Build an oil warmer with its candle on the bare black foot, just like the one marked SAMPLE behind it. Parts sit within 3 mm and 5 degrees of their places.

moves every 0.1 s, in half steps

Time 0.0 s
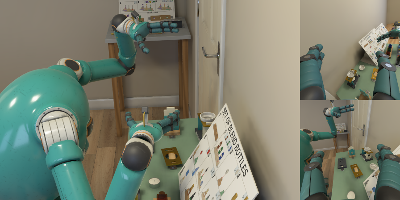C527 R496645510517506598599499483126t500425646i512574647m488574647e453708448 L505612595567506426429536439126t500575645i512426647m488426647e463671680

hold
B498502499
B492506495
B484513489
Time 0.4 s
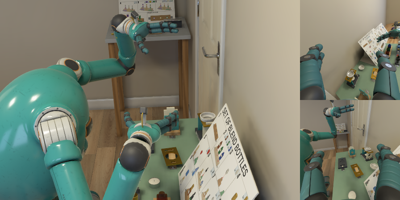C527 R494645510518506598598500482126t500425646i512574647m488574647e451708448 L504612595566507425428535440126t500575645i512426647m488426647e463671681

B476520484
B470525479
B465530476
B461533473
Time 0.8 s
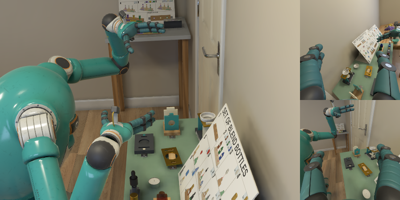C527 R475645513524506597597499476126t500425646i512574647m488574647e430708453 L490612597561507421425536445126t500575645i512426647m488426647e456671684

B459535471
B458536470
B459536471
B461534473
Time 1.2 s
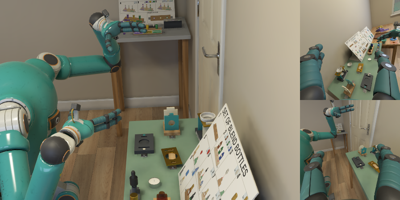C527 R450645518533506594595499467126t500425646i512574647m488574647e400708463 L472612601554506416420536452126t500575645i512426647m488426647e446671691

B464531475
B468526478
B474521482
B481515487
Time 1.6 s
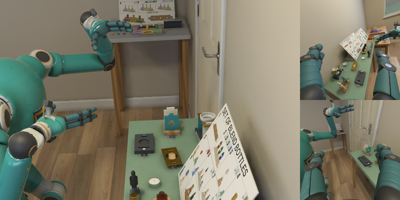C527 R432645524538506592592499462126t500425646i512574647m488574647e378708473 L459612605548506413417536457126t500575645i512426647m488426647e439671697

B489509492
hold
hold
hold
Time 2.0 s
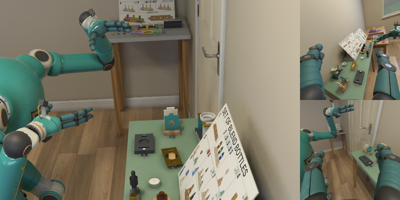C527 R430645524539506592592499461126t500425646i512574647m488574647e373708475 L459612605548507412417536457126t500575645i512426647m488426647e438671698

hold
hold
R506502499498504501500t500506500i500494500m500494500 L502506508502498504500
R514504497499510503500t500512500i500488500m500488500 L508514516504498507500
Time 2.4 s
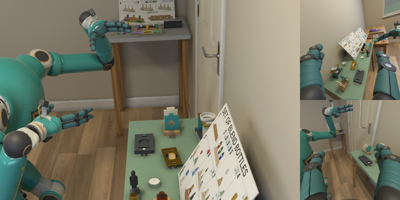C527 R431645524541507591591500459123t500429646i512569647m488569647e373708474 L459613606548508413417535457126t500575645i512426647m488426647e438670698

R525506496498516505500t500511500i500489500m500489500 L513526529506496511500
R536508495495522507500t500509499i500490499m500490499 L517538541508492516500
R544512493493530508500t500507500i500489500m500489500 L524548553511490521500
R550514492494534510500t500506500i500489500m500489500 L528556562512488527500
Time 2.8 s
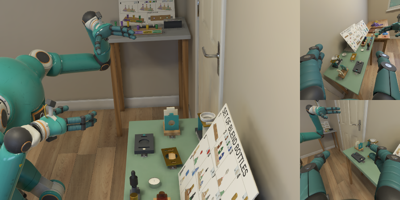C527 R440648523556513582582503443096t500441646i512555647m488555647e370706472 L463622616551520417415526454126t500575645i512426647m488426647e432673705

R554514492494536510500t500506500i500488500m500488500 L529560568513488529500
R554514492492536511500t500507500i500489500m500489500 L530562570515488528500
R553516492492538511500t500507500i500489500m500489500 L532562569515488528500e466510529
R553516492492538511500t500508500i500488500m500488500e501470481 L531560567515488528500e470508525
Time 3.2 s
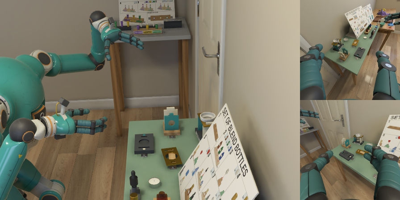C527 R452651521575523563563505423074t500449646i512541647m488541647e368700468 L470636631552539424415512449126t500575645i512426647m488426647e424676713

R551518493494536510500t500509500i500488500m500488500e509466482 L530560565514488527500e472504524
R552518495494536510500t500509500i500495500m500495500e514460479 L528556562513488525500
R549520494492536511500t500509500i500495500m500495500e521454480 L524548553511490521500
R549520494492536511500t500511500 L519538544511492517500
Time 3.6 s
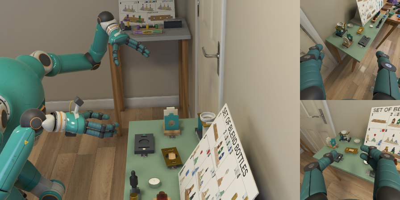C527 R463656519586532540540505409055t500461646i512532647m488532647e371691463 L475648644549554432418503443126t500575645i512426647m488426647e418676717

R547522495494538510500t500502499i500496499m500496499 L513528529508494511500
R546522496494538510500t500509498i500491498m500491498 L509516518505496509500
R544524497492536511500t500503500i500498500m500498500 L505508509
R542526498492536511500t500510498i500496499m500496499
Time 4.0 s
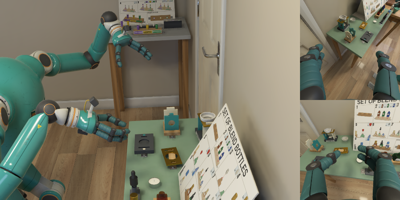C527 R474661518590541513514502401042t500468645i512527646m488527646e380680461 L477651648548559435419500441126t500575645i512426647m488426647e417676719

R539530497494536510500t500500501i500504501m500504501
R538532498495536512500i500504501m500504501
R534536500493536513500
R530540502492536511500i500502500m500502500
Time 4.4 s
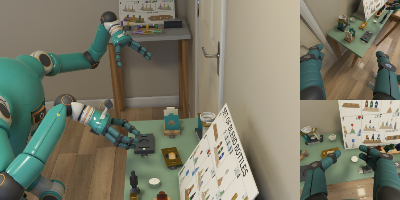C527 R481669517586548487486497401045t500468646i512530647m488530647e396672464 L477651648548559435419500441126t500575645i512426647m488426647e417676719

R522548504492536511500
R517552507493536513500
R514556509493536513500
R512558510492534511500
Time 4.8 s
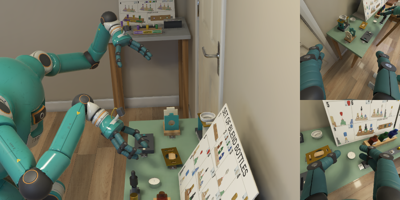C527 R485680517575554462461489408045t500468646i512531647m488531647e412677475 L477651648548559435419500441126t500575645i512426647m488426647e417676719

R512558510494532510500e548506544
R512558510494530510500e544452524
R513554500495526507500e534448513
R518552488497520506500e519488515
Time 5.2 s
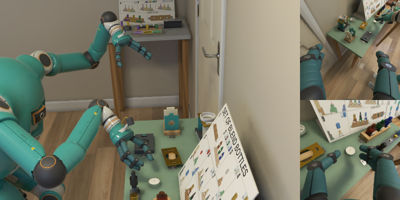C527 R487693517562556444443482419045t500468646i512531647m488531647e421672482 L477651648548559435419500441126t500575645i512426647m488426647e416676719

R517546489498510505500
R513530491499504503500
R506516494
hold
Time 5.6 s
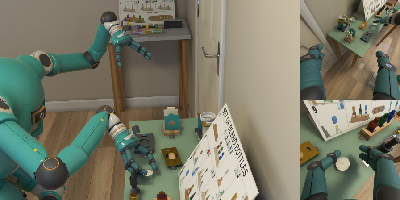C527 R490698516559556442441481422045t500468646i512531647m488531647e422675484 L477651648548559435419500441126t500575645i512426647m488426647e417676719

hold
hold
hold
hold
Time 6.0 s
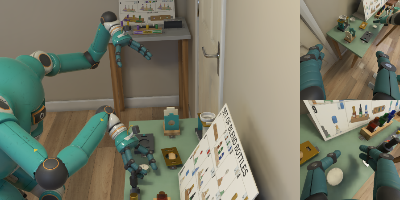C527 R490698516559556442441481421045t500468646i512531647m488531647e422675484 L477651648548559435419500441126t500575645i512426647m488426647e417676719

hold
R501496511502496499500
R505492527501492497500
R510486549501486493500
R513482568502480490500e519516531
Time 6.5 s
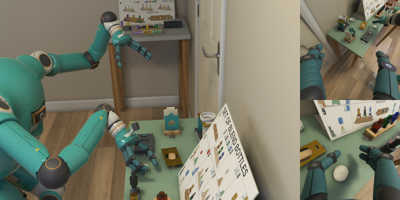C527 R491697521563555446445483418045t500468646i512531647m488531647e423676486 L477651648548559435419500441126t500575645i512426647m488426647e417676719

R516474586502474487500e521536543
R517468595501472486500e520552555
R512464595502474483500e517556561
R507458589502476483500e513552563
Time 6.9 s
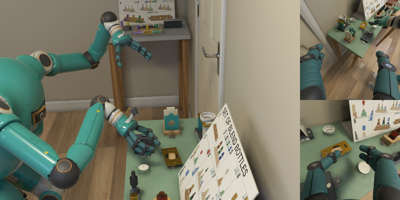C527 R494690541578549461461489409045t500468646i512531647m488531647e427685497 L477651648548559435419500441126t500575645i512426647m488426647e417676719

R496456570502484483500e509546559
R489460547503492485500e504542554
R483472520502500490500e495546550
R483480507502504495500e479578575
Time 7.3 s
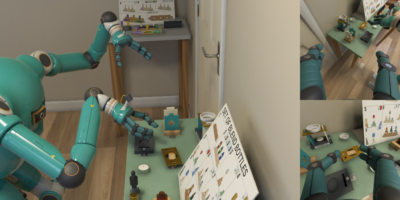C527 R493681553585542468467494406045t500468646i512531647m488531647e428695509 L477651648548559435419500441126t500575645i512426647m488426647e416676719

R478492489500510500500e454608610
R467512468498518510500e439606625
R456528451498524517500e435584621
R449544446497524524500e436564609
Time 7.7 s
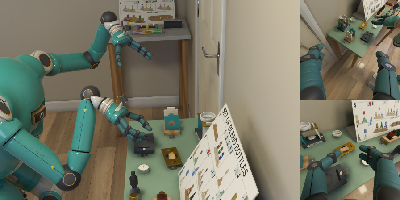C527 R486683547578547459458492410046t500468646i512531647m488531647e417716533 L477651648548559435419500441126t500575645i512426647m488426647e416676719

R450556448496524527500e437546590
R465556455496518522500e443532564
R485552463498512517500e453524543
R500542475498508508500e468516526
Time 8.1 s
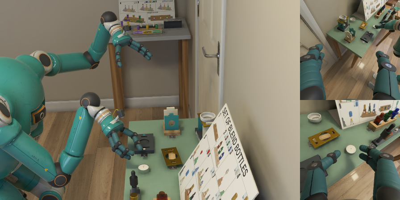C527 R478695537564558449449482416046t500468646i512531647m488531647e405724548 L477651648548559435419500441126t500575645i512426647m488426647e416676719

R508526485e481510515
R506512494498500501500
hold
R500500500
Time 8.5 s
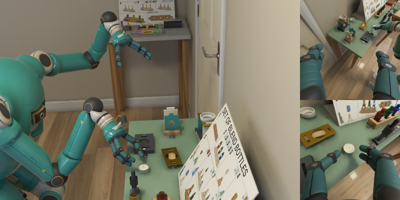C527 R479699535562559448448480417046t500468646i512531647m488531647e402725550 L477651648548559435419500441126t500575645i512426647m488426647e417676719

hold
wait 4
R503498501
hold
hold
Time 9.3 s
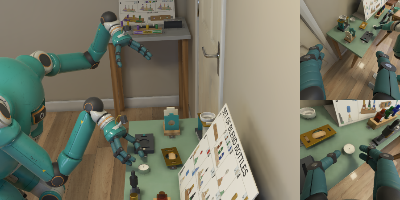C527 R479698535562558448448480417046t500468646i512531647m488531647e402725550 L477651648548559435419500441126t500575645i512426647m488426647e417676719

R502502499
R509508495e490502512
R518516491e486502521
R525522487498498501500e490504510
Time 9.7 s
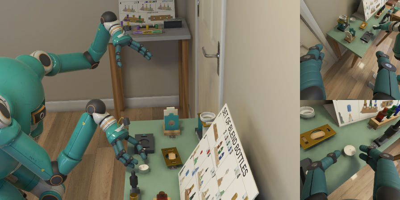C527 R482701533562559448448480417046t500468646i512531647m488531647e401725552 L477651648548559435419500441126t500575645i512426647m488426647e416676719

R526522481t500503500i500497500m500497500
R523518483t500504499
R515512490t500503500i500497500m500497500
R506506494t500504500i500498500m500498500
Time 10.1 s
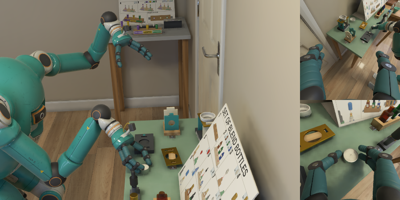C527 R486704531562558448449480416039t500471645i512528647m488528647e401726551 L477651648548559435419500441126t500575645i512426647m488426647e416676719

Rt500500501i500499500m500499500
Rt500499500
Rt500504500i500496500m500496500
Ri500495500m500495500
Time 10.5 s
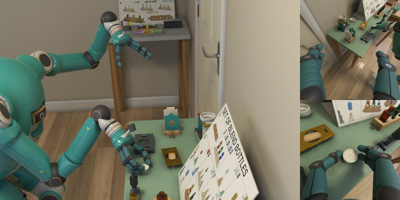C527 R486704530562558448449480416035t500474646i512526646m488526647e401726551 L477651648548559435419500441126t500575645i512426647m488426647e416676719

Rm500495500
Rt500503499i500499500m500498500
Rt500507498i500497499m500495499
Rt500509497i500495499m500493498
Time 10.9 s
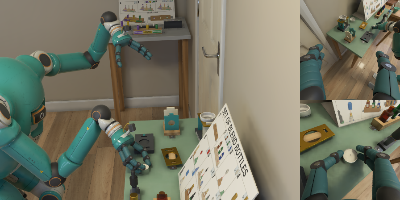C527 R486704530562558448449480416030t500476645i512522646m488526647e401726551 L477651648548559435419500441126t500575645i512426647m488426647e416676719

R500498500i500496498m500492497
R500490500t500509497i500495499m500489497
R501482502
R500474509500496500500t500508498e510490519
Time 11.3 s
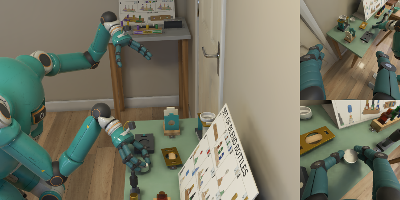C527 R486702531563558448449480416026t500478645i512517645m488526647e402725551 L477651648548559435419500441126t500575645i512426647m488426647e416676719

R499472519500492500500e504488534
R498478535500484500500e496494531
R498486551499478498500e493498522
R498490564500472500500e489502517
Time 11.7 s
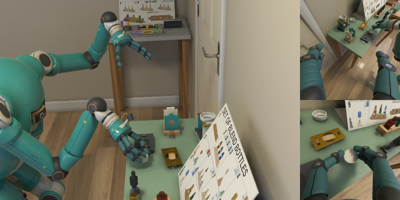C527 R486697540569558457461480410026t500478645i512516645m488526647e402723557 L477651648548559435419500441126t500575645i512426647m488426647e416676719

R498492578500466500500e489502517
R498492582500464500500e489502517
R498492582500464500500e496502505
R498492578500464500500e499500498
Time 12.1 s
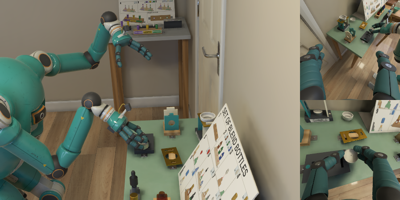C527 R486695558578558477486480403026t500478645i512516645m488526647e400724560 L477651648548559435419500441126t500575645i512426647m488426647e417676719

R499496571500466500500e497500504
R500502559500472500500e493502508
R499508546500480500500e489504506
R500514530500488500500e487506500
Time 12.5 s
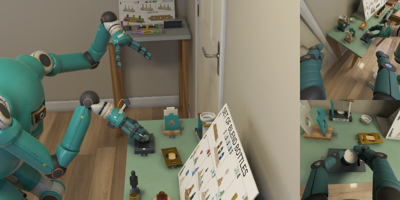C527 R485696570581558491504479402026t500478645i512516645m488526647e399724561 L477651648548559435419500441126t500575645i512426647m488426647e417676719

R499516514502492499500
R500510504
R500504500
hold
hold
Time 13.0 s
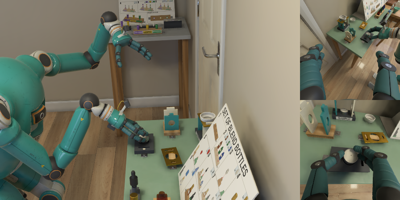C527 R485698571581558494506480402026t500478645i512516645m488526647e397725561 L477651648548559435419500441126t500575645i512426647m488426647e416676719

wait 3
R500502500
R500506500
R500508500m500487497
R500508500
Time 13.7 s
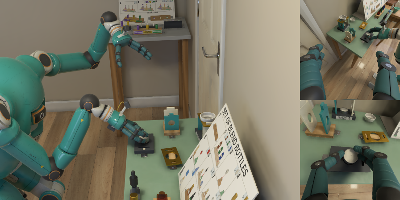C527 R485699571581558493506480402026t500478645i512516645m488526647e396726560 L477651648548559435419500441126t500575645i512426647m488426647e416676719

R500508500
R500508500
R500508500
hold
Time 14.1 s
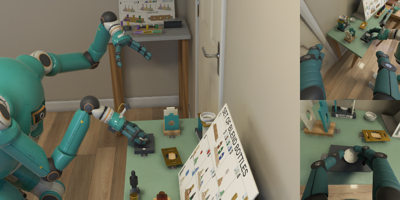C527 R485701571581558493506480402026t500478645i512516645m488526647e395726560 L477651648548559435419500441126t500575645i512426647m488426647e416676719

R500502500
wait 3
Rt500504499m500494498
Rt500499500m500499500
Rt500499500i500502500m500501500
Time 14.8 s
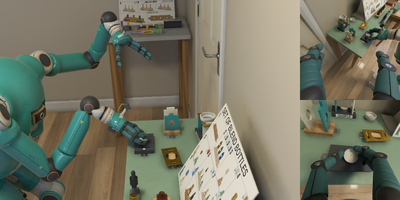C527 R485701571581558493506480402027t500477645i512516645m488527647e394726560 L477651648548559435419500441126t500575645i512426647m488426647e416676719

Rt500497500i500503500m500503500
Rt500497500i500505500m500504500
Rt500495500i500509501m500505500
R502500499i500509501m500501500
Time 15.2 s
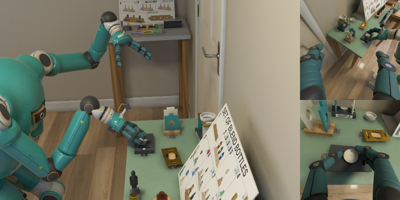C527 R485701571581558493506480402036t500473645i512521645m488531647e394726560 L477651648548559435419500441126t500575645i512426647m488426647e416676719

Rt500497500i500507501
Rt500498500i500504501m500498500
R497498499i500503501
R492492502
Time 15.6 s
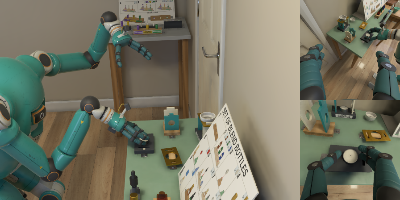C527 R485701571581558493506480402042t500470645i512528646m488530647e394726560 L477651648548559435419500441126t500575645i512426647m488426647e416676719

R484484504
R475470504
R468462503t500504500i500496500m500495500
R477464512501502502500t500512500i500488500m500487500
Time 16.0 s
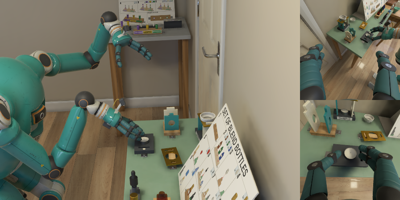C527 R480695572581558494506480402041t500470645i512528647m488528647e395725562 L477651648548559435419500441126t500575645i512426647m488426647e416676719

R491468525503502501500i500488500m500487500e523480522
R513472545507502501500t500501500i500498500m500498499e527474529
R529472564509504500500t500505499i500496499m500495499e530466536
R541472578512506501500t500501500i500499500m500498500e544460524
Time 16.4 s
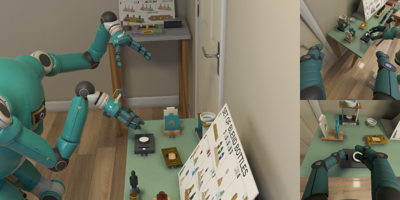C527 R482689581581558494504484401023t500479645i512520647m488519646e401719569 L477651648548559435419500441126t500575645i512426647m488426647e417676719

R549474583513506500500t500505499i500495499m500495499e547456520
R552478581512504498500t500507498i500494498m500494498e549456515
R550484578511504499500t500500501i500499500m500499500e541458514
R547496559509504500500t500502500i500499500m500498500e532466505
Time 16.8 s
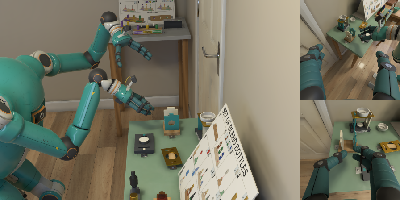C527 R493684598581559495499493400012t500485644i512515645m488513645e411710573 L477651648548559435419500441126t500575645i512426647m488426647e417676719

R539508540507502501500t500499501i500501501m500502501e527478495
R529516521e515494490
R519518506e504504491
R509510500
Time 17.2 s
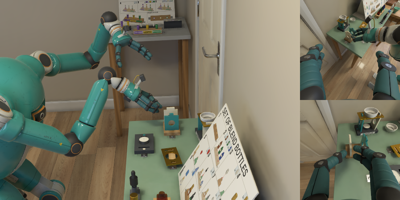C527 R499687604581559496498496400014t500484645i512516646m488515646e415707572 L477651648548559435419500441126t500575645i512426647m488426647e417676719

hold
hold
hold
hold
R512506498501500497500
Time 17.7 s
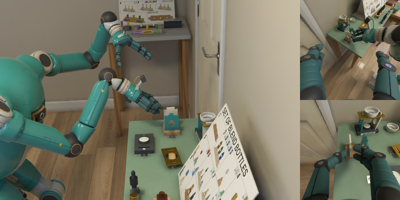C527 R500687604581559497499496400014t500484645i512516646m488515646e415707571 L477651648548559435419500441126t500575645i512426647m488426647e417676719

R524514499
R530522497
R533522498t500503500i500496500m500497500
R527518499t500503499i500498499m500498499
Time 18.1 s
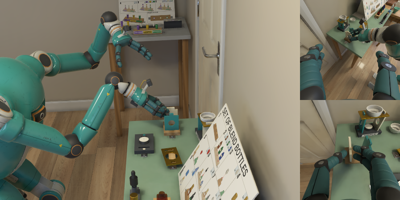C527 R507692603581558497498496400012t500485645i512514646m488514646e416707570 L477651648548559435419500441126t500575645i512426647m488426647e417676719

R518512500t500502500i500498500m500498500
R508506498t500504499i500497499m500497499
Rt500509497i500493498m500493498
Rt500501500i500499500m500499500
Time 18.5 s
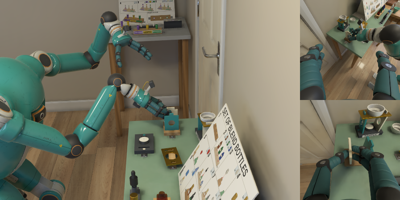C527 R508693603581558497498496400003t500490644i512510645m488510645e416707570 L477651648548559435419500441126t500575645i512426647m488426647e417676719

Rt500504498i500497499m500497499
Rt500510495i500492497m500492497
R500498500t500513494i500490496m500490496
R500490500
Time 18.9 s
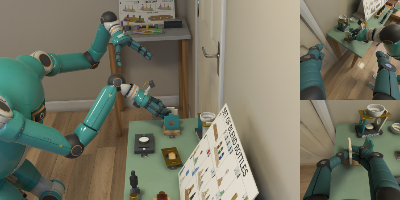C527 R508693603581558497498496400001t500491643i512510645m488510645e416707570 L477651648548559435419500441126t500575645i512426647m488426647e417676719

R498480501t500512495i500490496m500490496
R495466498
R487456493
R467454481t500512494m500489496e507494496
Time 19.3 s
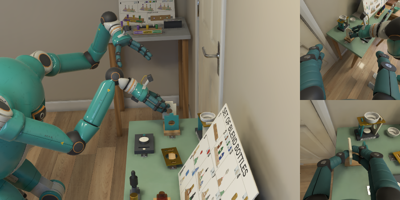C527 R506685602581558497499497400001t500492644i512510645m488509645e418704571 L477651648548559435419500441126t500575645i512426647m488426647e417676719

R449456468
R435464455
R425470445
R428480432
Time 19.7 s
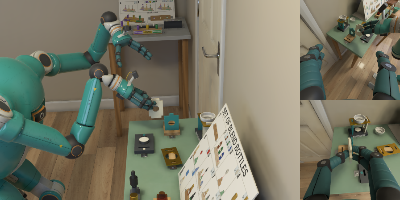C527 R492677592582558497499497400001t500491644i512510645m488509646e416707569 L477651648548559435419500441126t500575645i512426647m488426647e417676719

R438492422e491526466
R454508413e490532456
R469522412e484536452
R480530415e475538461
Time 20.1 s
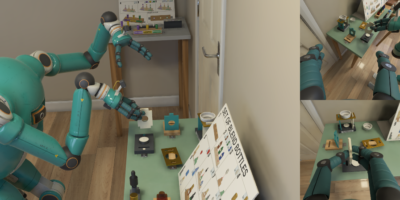C527 R483679574582558497499497400001t500491644i512510645m488509646e414714560 L477651648548559435419500441126t500575645i512426647m488426647e416676719

R488532422e465536480
R494534438e464532487
R497534456e470528482
R498528474
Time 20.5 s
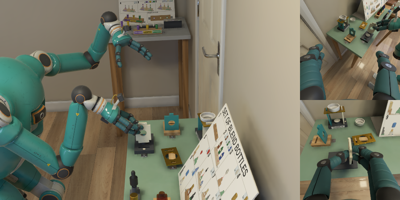C527 R482686562581558497499497400001t500491644i512510645m488509646e407721556 L477651648548559435419500441126t500575645i512426647m488426647e416676719

R498520488
hold
hold
R500500500
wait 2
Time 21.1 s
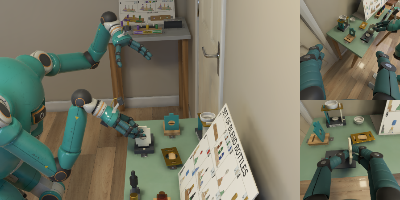C527 R481688561581558497499497400001t500491644i512510645m488509646e404723555 L477651648548559435419500441126t500575645i512426647m488426647e416676719

hold
hold
R501502502497502499500
R504506503496504500500
R504508503496504500500
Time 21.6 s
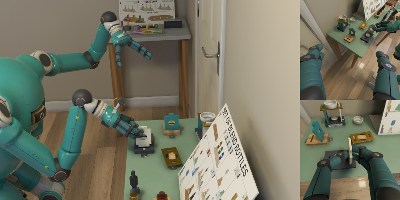C527 R482689561581558494497494400001t500491644i512510645m488509646e404723555 L477651648548559435419500441126t500575645i512426647m488426647e416676719

R501510502
R500512500
R500512500
R500510500
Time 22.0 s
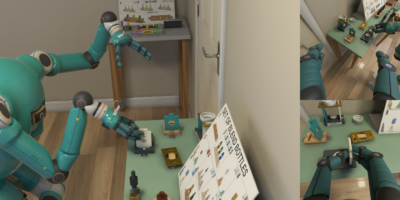C527 R482692561581558493496494400001t500491644i512510645m488509646e402724554 L477651648548559435419500441126t500575645i512426647m488426647e416676719

R500508500
R500506500
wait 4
Rt500509496i500492497m500491496
Rt500503499i500497499m500497499
Rt500499500i500501500m500501500
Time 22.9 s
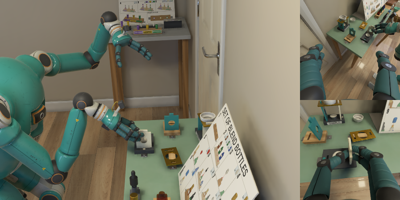C527 R482692561581558493496494400003t500490644i512510646m488510646e401725554 L477651648548559435419500441126t500575645i512426647m488426647e416676719

Rt500498500i500502500m500502500
hold
Rm500501500
R498500501
R491492500
R485482501
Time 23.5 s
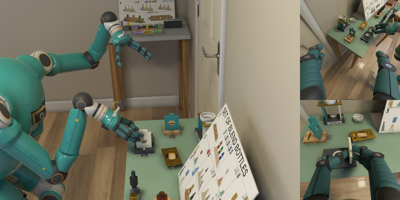C527 R481692561581558493496494400005t500489644i512512646m488512646e401725554 L477651648548559435419500441126t500575645i512426647m488426647e416676719

R476470501
R471464504t500499500i500501500m500501500e517484523
R477466512t500498500m500502500e517480527
R492474523t500497501i500502501m500503501
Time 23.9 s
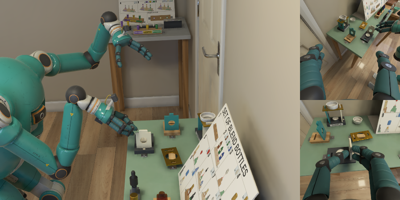C527 R476685562581558493496494400007t500488644i512512646m488512646e404722558 L477651648548559435419500441126t500575645i512426647m488426647e417676719

R515482537501500502500t500496501i500502501
R535490554i500502501
R550492569501498502500i500502500m500501500
R557494578502498499500m500501500e519472531
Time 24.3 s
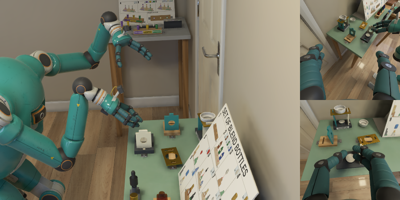C527 R482682573581559494497494400013t500485645i512514646m488515647e408716565 L477651648548559435419500441126t500575645i512426647m488426647e416676719

R562500578502498499500t500499501i500501500e519472526
R562504574502498499500e518474525
R558512558502498499500
R548520540
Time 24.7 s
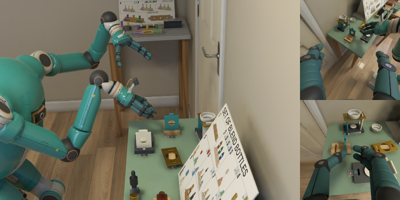C527 R495683589581559495498495400014t500483646i512515646m488515647e412711570 L477651648548559435419500441126t500575645i512426647m488426647e417676719

R533522519502498499500
R519518506
R509510500
R504504498
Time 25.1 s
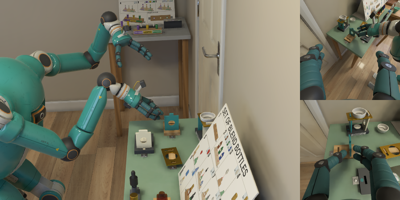C527 R500687591581559496498496400014t500483646i512515646m488515647e412711570 L477651648548559435419500441126t500575645i512426647m488426647e417676719

hold
hold
hold
R511508499
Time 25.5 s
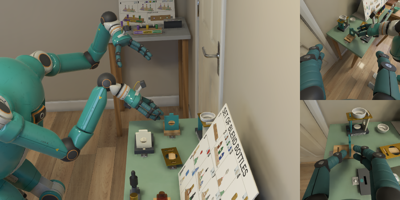C527 R500687591581558496499496400014t500483646i512515646m488515647e412711570 L477651648548559435419500441126t500575645i512426647m488426647e417676719

R522516499502500499500
R530520497
R533522498t500503500i500497500m500497500
R527518499t500505498i500498499m500497499
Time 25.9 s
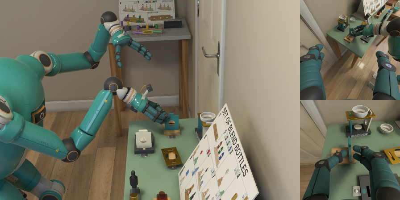C527 R507692591581558497498497400012t500485646i512514646m488514647e413711569 L477651648548559435419500441126t500575645i512426647m488426647e417676719

R518512500t500503500i500497500m500497500
R509506500t500505498i500497499m500497499
Rt500509497i500494498m500494498
Rt500499500i500500501m500500501
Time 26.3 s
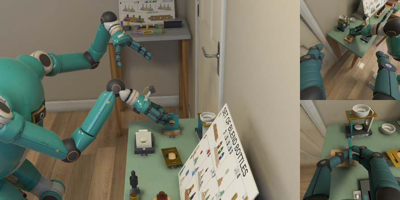C527 R508693591581558497498497400003t500491644i512511645m488511646e413711568 L477651648548559435419500441126t500575645i512426647m488426647e417676719

Rt500497501i500502501m500501501
Rt500503499i500497499m500496499
Rt500512495i500491496m500491496
Rt500516493i500488495m500488495
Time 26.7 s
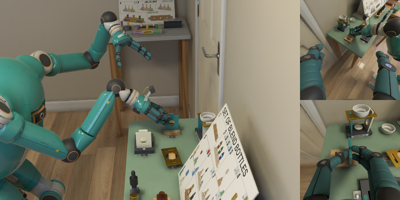C527 R508693591581558497498497400001t500491644i512510645m488510646e413711568 L477651648548559435419500441126t500575645i512426647m488426647e417676719

R499498498m500489495
R500490500m500488495
R497478499i500489496
R492466498
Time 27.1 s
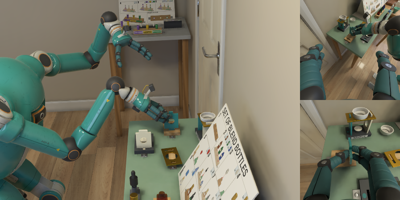C527 R508690591581558497498497400001t500492644i512510646m488509646e414710569 L477651648548559435419500441126t500575645i512426647m488426647e417676719

R480460492e512488501
R457470482e498504496
R434482474e481520494
R420494468e468532495 L500500500
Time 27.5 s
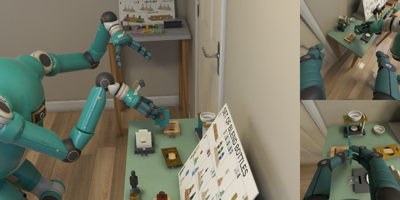C527 R497684586581558497499497400001t500492644i512510646m488509646e413711568 L477651648548559435419500441126t500575645i512426647m488426647e417676719

R413502465e462534493
R422512469501500502500e463534490
R439516476
R465518485
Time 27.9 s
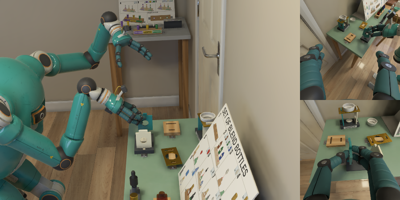C527 R482686580581558497499497400001t500492644i512510646m488509646e405718566 L477651648548559435419500441126t500575645i512426647m488426647e417676719

R482518491
R494512497
hold
hold
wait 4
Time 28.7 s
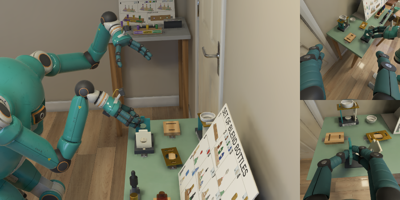C527 R481688580581559497499497400001t500492644i512510646m488509646e402720565 L477651648548559435419500441126t500575645i512426647m488426647e417676719

R499502503497502499500
R501506506494504497500
R503510505493504495500
R501512502
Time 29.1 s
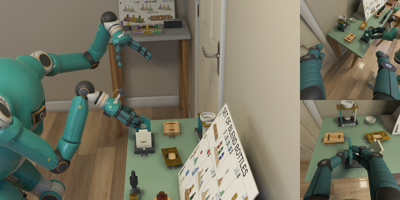C527 R481690580582557493496493400001t500492644i512510646m488509646e401721565 L477651648548559435419500441126t500575645i512426647m488426647e417676719

R500512500
R500510500
R500510500
R500510500
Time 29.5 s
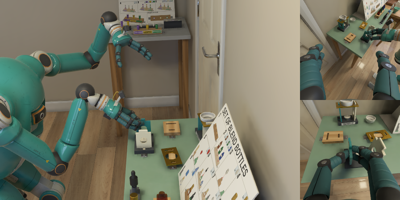C527 R481692580582556493496493400001t500492644i512510646m488509646e400722564 L477651648548559435419500441126t500575645i512426647m488426647e417676719

hold
R500502500
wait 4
R500502500
Ri500488495m500489496
hold
hold
Rt500507497i500493498m500494498
Rt500501500i500499500m500499500
Rt500499500i500501500m500501500
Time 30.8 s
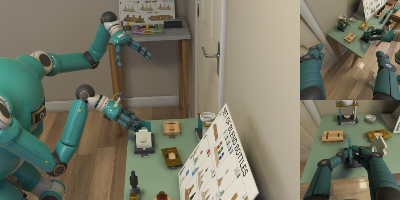C527 R481693580582556493496493400002t500491645i512510646m488510647e399723564 L477651648548559435419500441126t500575645i512426647m488426647e417676719

Rt500498500i500503500m500503500
Rt500498499
hold
Rt500498500
Rt500497501m500501500
R497496499t500497501i500501500m500501500
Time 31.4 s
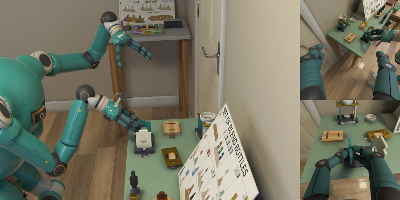C527 R481693580582556493496493400008t500487644i512513646m488513646e399723563 L477651648548559435419500441126t500575645i512426647m488426647e417676719

R488488499m500501500
R479476502t500498501m500501500
R468466503
R471462497501504502500t500491500i500508500m500508500e519482515
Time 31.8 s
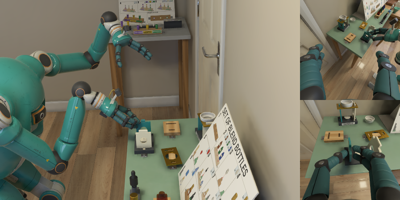C527 R477688581582556493496493400012t500485645i512514646m488514646e400722566 L477651648548559435419500441126t500575645i512426647m488426647e417676719

R486464487505512504500t500484500i500517500m500517500e530474514
R509468470508520507500t500477500i500523500m500523500
R531472452510530510500t500480500i500521500m500521500
R547476439514540513500i500513500m500513500
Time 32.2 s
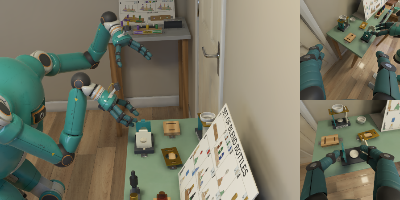C527 R478681574578561485482498402055t500463646i512535647m488535647e407715569 L477651648548559435419500441126t500575645i512426647m488426647e416676719

R554478431517544516500e551442527
R553484429520546517500e545438530
R548490432520546517500e543438525
R544494434520546517500e541438514
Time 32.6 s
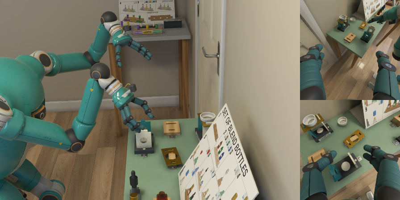C527 R489678559562573471450507414066t500457645i512541647m488541647e418701574 L477651648548559435419500441126t500575645i512426647m488426647e417676719

R540500435522544516500e542438507
R537504442522542516500e540438503
R534508448523540517500e538438500
R531510456523536517500e537436494
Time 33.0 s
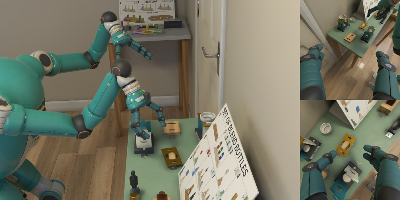C527 R497679546541585468425512435066t500457645i512541647m488541647e427687575 L477651648548559435419500441126t500575645i512426647m488426647e416676719

R530514463525534516500e536436490
R531516472525534518500e534436487
R529518482525532518500e534434482
R529518491525530518500e530436475
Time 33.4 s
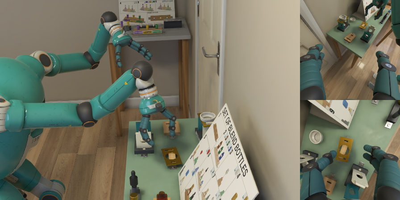C527 R503683540521595477409510459066t500457645i512541647m488541647e435673572 L477651648548559435419500441126t500575645i512426647m488426647e417676719

R530522500526526520500e528432472
R528526510526524520500e523434472
R527528517525520516500e521442471
R522530520520516512500e515458474
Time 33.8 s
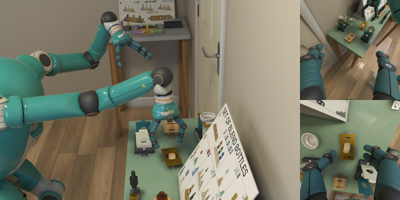C527 R508688542503600494403502477066t500457645i512541647m488541647e440659566 L477651648548559435419500441126t500575645i512426647m488426647e417676719

R515538515514510509500e509478482
R509542509509506504500e504496491
R505538504
R502524499
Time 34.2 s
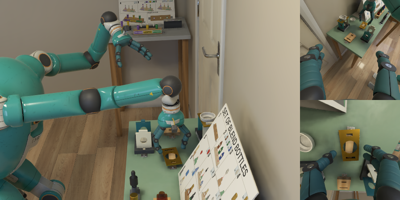C527 R510696545499600502401499483066t500457645i512541647m488541647e441657563 L477651648548559435419500441126t500575645i512426647m488426647e416676719

R500510500
hold
hold
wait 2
R498508501498500501500
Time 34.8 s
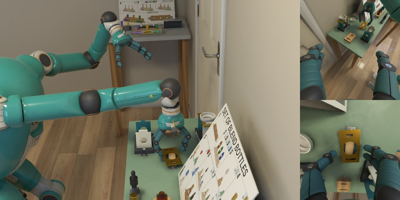C527 R510698545499600501401499483066t500457645i512541647m488541647e441658563 L477651648548559435419500441126t500575645i512426647m488426647e416676719

R498516501497500499500
R498524501
R500526500t500504500i500496500m500496500
R500520500i500497500m500497500
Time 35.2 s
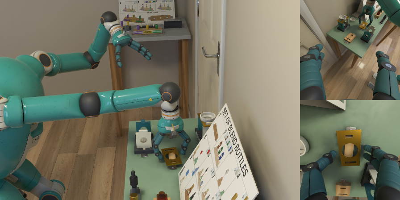C527 R510702545499600500401499483065t500458645i512541647m488541647e440661565 L477651648548559435419500441126t500575645i512426647m488426647e416676719

R500514500i500497500m500497500
Rt500505500i500495500m500495500
Rt500505500i500495500m500495500
Rt500505500i500495500m500495500
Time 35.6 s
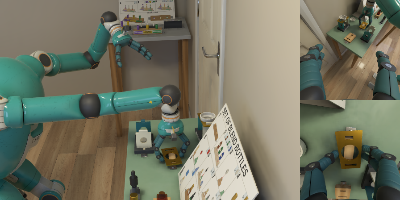C527 R510704545499600500401499483055t500464645i512535647m488536647e440662565 L477651648548559435419500441126t500575645i512426647m488426647e416676719

Rt500502500i500498500m500498500
Rt500507499i500495499m500495499
Rt500512497i500491498m500491498
Rt500513497i500490498m500490498
R500498500t500514497i500489498m500489498
R500490500
R500478500498498501500
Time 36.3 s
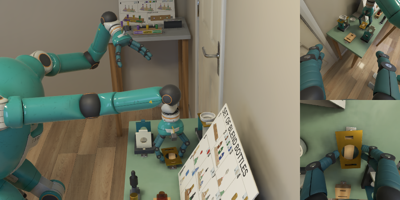C527 R510703545499600500401499483051t500466645i512534646m488534646e440662565 L477651648548559435419500441126t500575645i512426647m488426647e416676719

R500468500498492501500
R498464501500484500500
R497464504502470499500
R497464504502456499500
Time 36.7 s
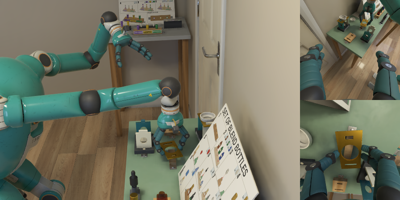C527 R510696545499600500405499470051t500466645i512534646m488534646e441659564 L477651648548559435419500441126t500575645i512426647m488426647e416676719

R497464504500444500500
R496462505500436500500e498472508
R494462506500432500500e494456519
R493462508500432500500e492454520
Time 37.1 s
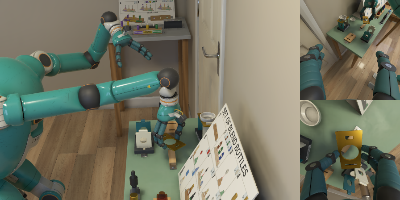C527 R509688546500600500428500431051t500466645i512534646m488534646e441652566 L477651648548559435419500441126t500575645i512426647m488426647e417676719

R491466509500430500500e491464518
R488472511500430500500e491474521
R483480516500430500500e485474531
R480484522500430500500e481474537
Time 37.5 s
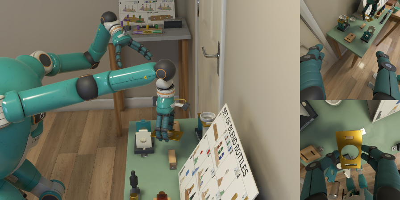C527 R507682549500600500472500404051t500466645i512534646m488534646e438646571 L477651648548559435419500441126t500575645i512426647m488426647e417676719

R475488525500430500500e481488537
R474494527498430501500e479492538
R474496527500430500500e475480543
R470500529501430502500e472474542
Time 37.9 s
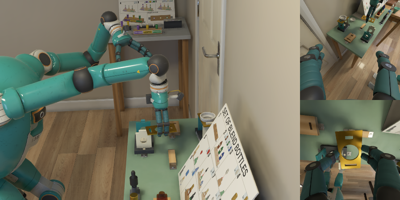C527 R501681554501600500524500403051t500466645i512534646m488534646e433642580 L477651648548559435419500441126t500575645i512426647m488426647e416676719

R470496529501430502500e471472540
R474490527499432498500e468466537 Le498496501
R470502529498432501500e471484536
R472496528498430501500e469480532
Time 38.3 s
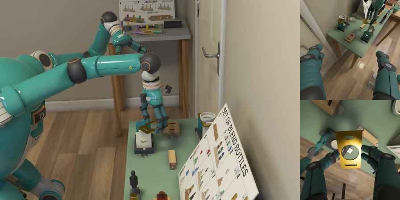C527 R495680561501600500569499427051t500466645i512534646m488534646e426637588 L477651648548559435419500441126t500575645i512426647m488426647e416676719

R472496528501430502500e469478528
R472498528501430502500e471488527
R476494527500434500500
R476498524500440500500
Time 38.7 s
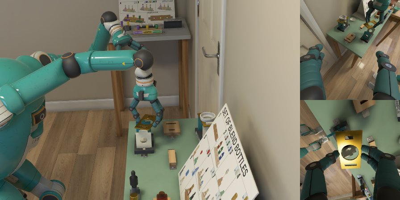C527 R489680567501600500596499471051t500466645i512534646m488534646e420634594 L477651648548559435419500441126t500575645i512426647m488426647e417676719

R479504520500450500500e477496521
R483510516501460502500e476480515
R490514510501474502500e485474506
R494518506500486500500e493488504
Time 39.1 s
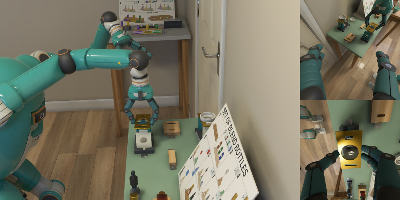C527 R485682570500600500600500501051t500466645i512534646m488534646e416631597 L477651648548559435419500441126t500575645i512426647m488426647e416676719

R499512503e495494503
hold
R500498500
hold
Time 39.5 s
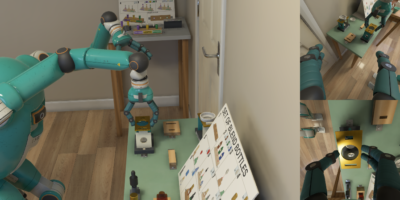C527 R485683571501600500600499503051t500466645i512534646m488534646e415631598 L477651648548559435419500441126t500575645i512426647m488426647e416676719

hold
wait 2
R500502500
R502504499502500499500
R501506497
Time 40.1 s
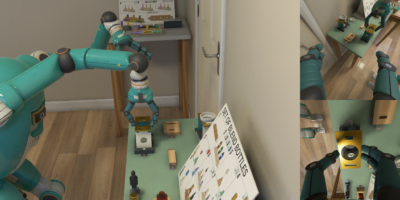C527 R486684571501600501600499503051t500466645i512534646m488534646e415631598 L477651648548559435419500441126t500575645i512426647m488426647e416676719

R501508497
R500510500
R500512500e498500501
R500512500e500498500
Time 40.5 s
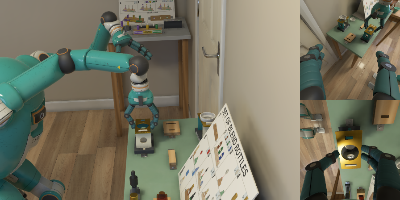C527 R486686570501600501600499503051t500466645i512534646m488534646e416631598 L477651648548559435419500441126t500575645i512426647m488426647e416676719

R500506500e500498500
R500504500e498500501
R500502500e500500500
Re500500500
hold
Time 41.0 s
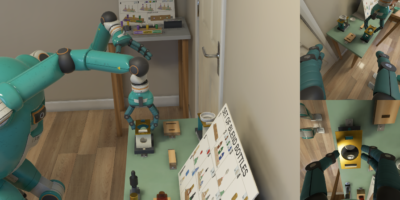C527 R486687570501600501600499503051t500466645i512534646m488534646e415631598 L477651648548559435419500441126t500575645i512426647m488426647e416676719

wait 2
Rt500506499i500495499m500495499
Rt500499500i500501500m500501500
Rt500498500i500502500m500502500
Rt500497500i500503500m500503500
Rt500497500i500504500m500504500
Rt500497500
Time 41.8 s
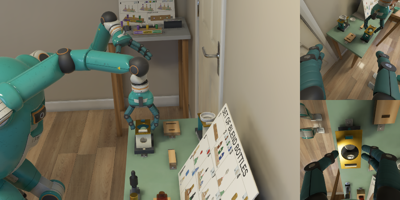C527 R486687570501600501600499503058t500462645i512537646m488537646e415631598 L477651648548559435419500441126t500575645i512426647m488426647e416676719

hold
Rt500498500
R500492500
R500480500
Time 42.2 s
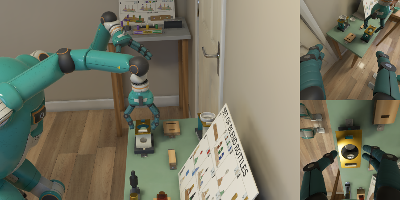C527 R486686570501600501600499503062t500460645i512539646m488539646e416631598 L477651648548559435419500441126t500575645i512426647m488426647e416676719

R502468499
R502458499501502497500i500501500m500501500
R511460494503508494500t500498500i500502500m500502500
R520472487509518491500e506480486
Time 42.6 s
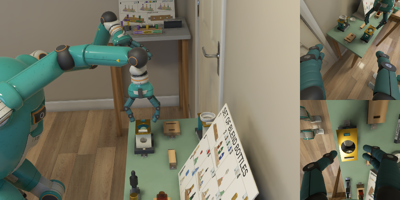C527 R487678569504600502600496499064t500459645i512540646m488540646e416628597 L477651648548559435419500441126t500575645i512426647m488426647e416676719

R533486480512526484500e509482484
R541496476516534478500e510488485
R545500474517540477500
R545504474517540477500
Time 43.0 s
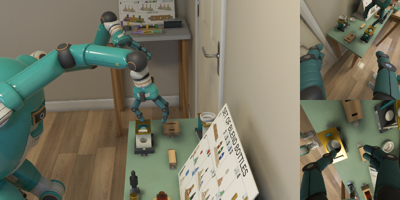C527 R497677565521597511594483472065t500458645i512541646m488541646e418625593 L477651648548559435419500441126t500575645i512426647m488426647e416676719

R547506473516540475500
R547508473518540475500
R545510474518540475500
R543512475518542475500e505504497
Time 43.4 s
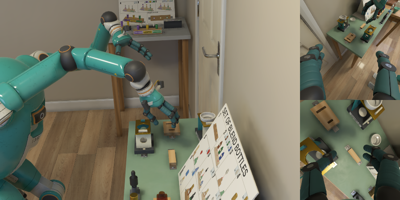C527 R507678559542590515577473442066t500458645i512541646m488541646e420627592 L477651648548559435419500441126t500575645i512426647m488426647e416676719

R544514477516542475500
R544516477516540475500
R542522478518540475500
R542524478518540475500
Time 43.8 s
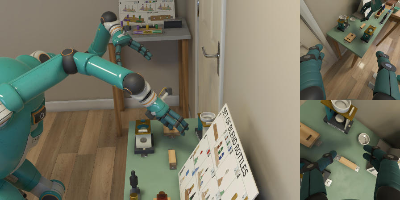C527 R517682554561578510550472418066t500458645i512541646m488541646e421630592 L477651648548559435419500441126t500575645i512426647m488426647e416676719

R543526479516540475500
R543530479516540475500
R543532479516540475500e507530501
R543532479516540475500e508530498 Le500500500
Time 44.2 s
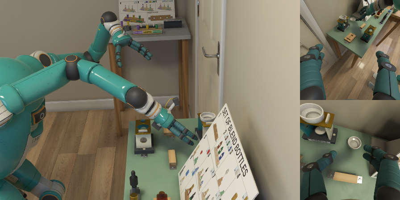C527 R527688549576566499518477404066t500458645i512541646m488541646e423636592 L477651648548559435419500441126t500575645i512426647m488426647e416676719

R543534482514534479500e513530495
R541538487511526483500
R536536490506516490500
R524526494503506496500
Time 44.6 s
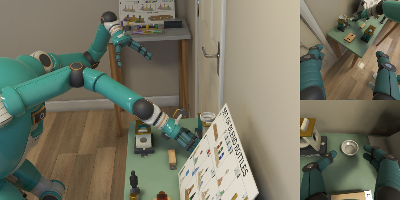C527 R536696546581558490500484401066t500458645i512541646m488541646e426643590 L477651648548559435419500441126t500575645i512426647m488426647e416676719

R512514498
R504506500499500498500
hold
hold
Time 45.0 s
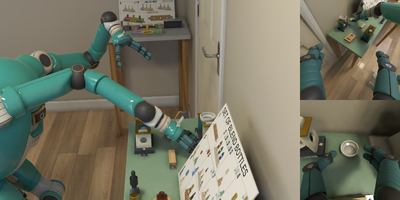C527 R537697546581558490500483401066t500458645i512541646m488541646e427644589 L477651648548559435419500441126t500575645i512426647m488426647e416676719

hold
R512508501504498498500
R522516499505496497500
R529522496504496498500
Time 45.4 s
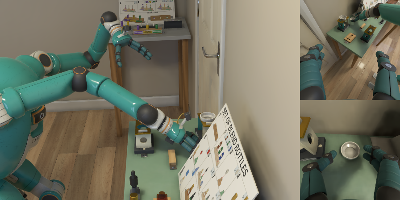C527 R540699546582557493501486401066t500458645i512541646m488541646e429646587 L477651648548559435419500441126t500575645i512426647m488426647e416676719

R532522497502498499500t500504500i500497500m500497500
R526518498
R517512498
R509506500t500503500i500497500m500497500
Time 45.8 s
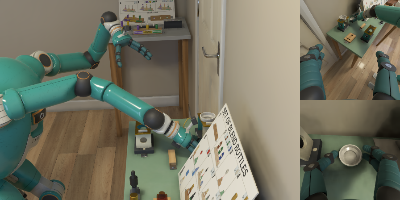C527 R545703545582557494502486401059t500461645i512538646m488538646e432649582 L477651648548559435419500441126t500575645i512426647m488426647e416676719

Rt500501500i500499500m500499500
R500500500
Rt500504500i500496500m500496500
Rt500505500i500495500m500495500
Rt500501500i500500501m500499500
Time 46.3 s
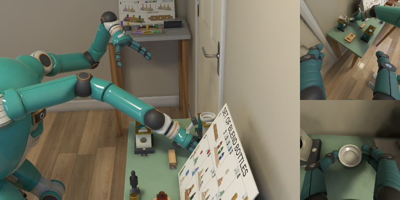C527 R545703545582557494502486401053t500465645i512535646m488535646e433649582 L477651648548559435419500441126t500575645i512426647m488426647e416676719

Rt500503500i500498500m500497500
Rt500507499i500496499m500494499
Rt500510498i500493499m500492499
R500498500
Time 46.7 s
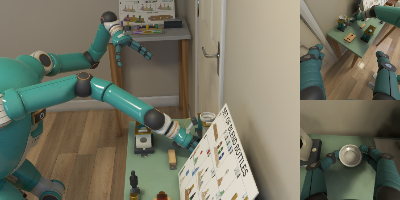C527 R545703545582557494502486401048t500467645i512530646m488535647e432649582 L477651648548559435419500441126t500575645i512426647m488426647e416676719

R500490500t500510498i500495499m500489498
R498480501i500496499m500488498
R493472504500496500500
R485468506500490500500i500498500
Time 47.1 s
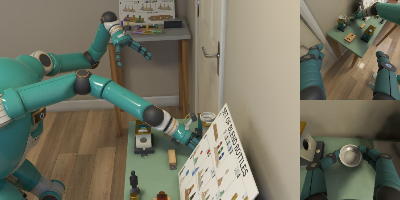C527 R544698546582557495504486401045t500468645i512526645m488536647e432647583 L477651648548559435419500441126t500575645i512426647m488426647e416676719

R473468510500482500500
R460472514501476502500e488478516
R448472521501470502500e486474516
R440472523500464500500
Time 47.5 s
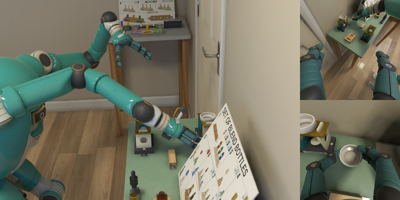C527 R534692550581557511523486404045t500468645i512525645m488536647e429642587 L477651648548559435419500441126t500575645i512426647m488426647e416676719

R438472524500462500500
R438474524502462499500
R438472524502460499500
R437476527501460502500e498478496
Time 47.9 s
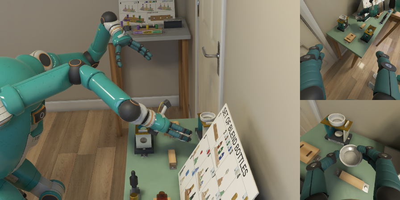C527 R520686555575556534549486414045t500468645i512525645m488536647e426639589 L477651648548559435419500441126t500575645i512426647m488426647e416676719

R437476527501460502500e498476496
R436476525501462502500e501478493
R438476524501462502500e498478496
R437482527501460502500
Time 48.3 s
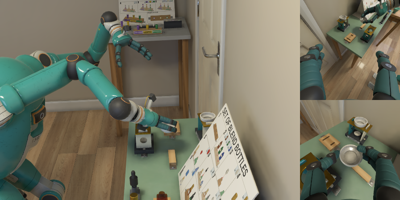C527 R506681561563556554571486431045t500468645i512525645m488536647e425634589 L477651648548559435419500441126t500575645i512426647m488426647e416676719

R437482527500460500500
R436486525501460502500
R439488526501462502500e500486496
R442490524501466502500e496468493
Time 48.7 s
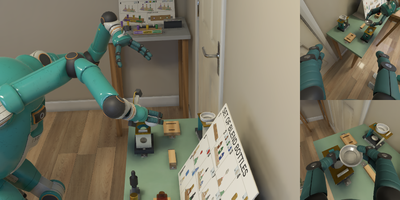C527 R492678567545556569588486454045t500468645i512525645m488536647e425632589 L477651648548559435419500441126t500575645i512426647m488426647e416676719

R452496521501472502500e498474492
R463504515501476502500e501484493
R478514509498484501500e502490492
R488516504498492501500e502492495
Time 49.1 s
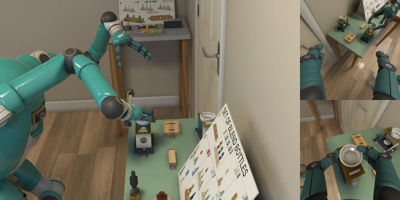C527 R485679570535557575593486467045t500468645i512525645m488536647e425628587 L477651648548559435419500441126t500575645i512426647m488426647e416676719

R495512503e502494495
R498504501e501498497
hold
hold
hold
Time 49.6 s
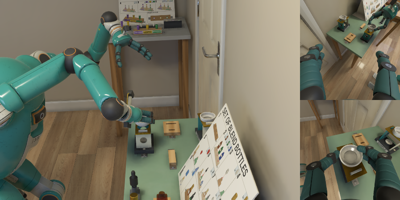C527 R485680571534557575594486468045t500468645i512525645m488536647e425627587 L477651648548559435419500441126t500575645i512426647m488426647e416676719

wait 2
R500502500499500498500
R500506500497500495500
R499510498497500495500
R499510498
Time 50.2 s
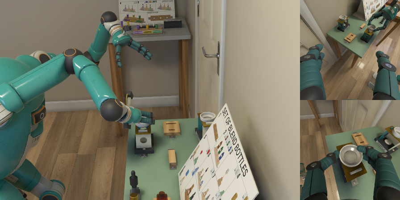C527 R485681570535557574593483468045t500468645i512525645m488536647e424628588 L477651648548559435419500441126t500575645i512426647m488426647e416676719

R500512500
R500512500
R500512500
R500510500
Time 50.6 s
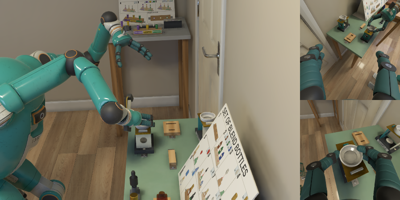C527 R485684570535557574593483468045t500468645i512525645m488536647e425630588 L477651648548559435419500441126t500575645i512426647m488426647e416676719

R500506500
hold
R500502500
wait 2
Rt500506499m500491499
R502500499t500502500m500497500
Rt500499500i500501500m500501500
Rt500498500i500503500m500502500
R500500500t500497500i500504500m500503500
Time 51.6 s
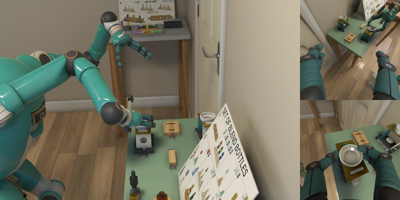C527 R485684570535557574593484468049t500466645i512526645m488538647e425630587 L477651648548559435419500441126t500575645i512426647m488426647e416676719

Rt500496500i500506500m500504500
Rt500494500i500511501m500505500
Ri500510501m500501500
Rm500499500
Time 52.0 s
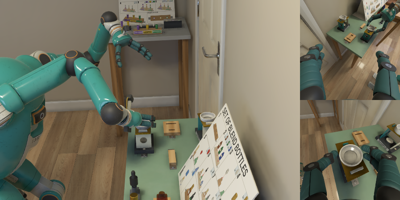C527 R485684570535557574593483468061t500460645i512537646m488541647e425630588 L477651648548559435419500441126t500575645i512426647m488426647e416676719

R500498500
R497492495
R493482486i500501501
R487470475502500499500
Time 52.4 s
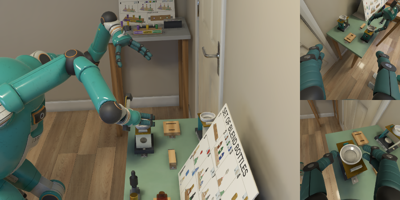C527 R484681568536557574593483468062t500460645i512539647m488540647e425629587 L477651648548559435419500441126t500575645i512426647m488426647e416676719

R484458470t500496500i500505500m500503499
R486448478502502504500t500487501i500513500m500512500
R486438491501504506500t500486501i500514500m500513500e486462499
R486424507501506511500t500490500m500510500e472452508
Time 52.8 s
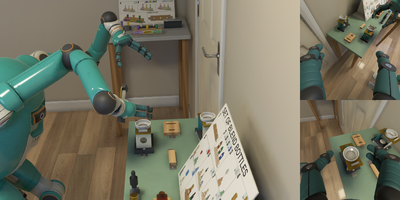C527 R480669565536557574593486466086t500447646i512551647m488551647e424623585 L477651648548559435419500441126t500575645i512426647m488426647e416676719

R488418520503508514500e465452512
R490424524505508513500
R492438520504506512500
R496456514502504508500
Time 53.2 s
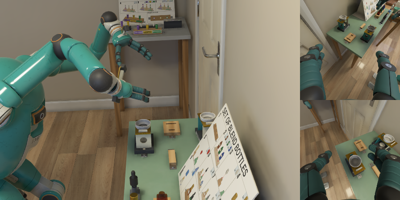C527 R478654569534559573592496461091t500445646i512553647m488554647e417614588 L477651648548559435419500441126t500575645i512426647m488426647e417676719

R498474508501502506500
R497486504
hold
hold
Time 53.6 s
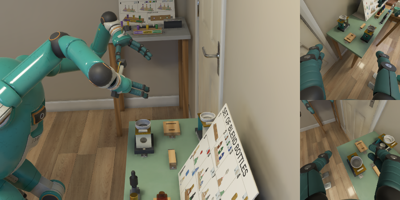C527 R478651570533559573592498460091t500445646i512553647m488554647e416613588 L477651648548559435419500441126t500575645i512426647m488426647e417676719

hold
hold
hold
hold
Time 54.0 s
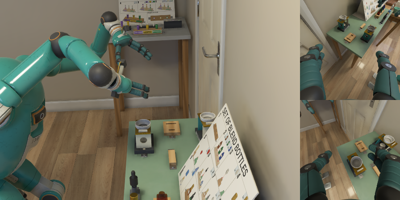C527 R478652570533559573592498460091t500445646i512553647m488554647e416613588 L477651648548559435419500441126t500575645i512426647m488426647e417676719

hold
hold
hold
hold
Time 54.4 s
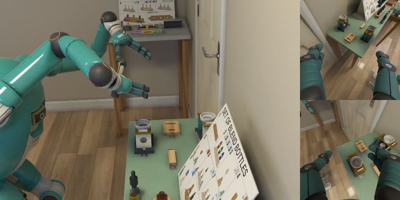C527 R478652570533559573592498460091t500445646i512553647m488554647e416613588 L477651648548559435419500441126t500575645i512426647m488426647e417676719

done
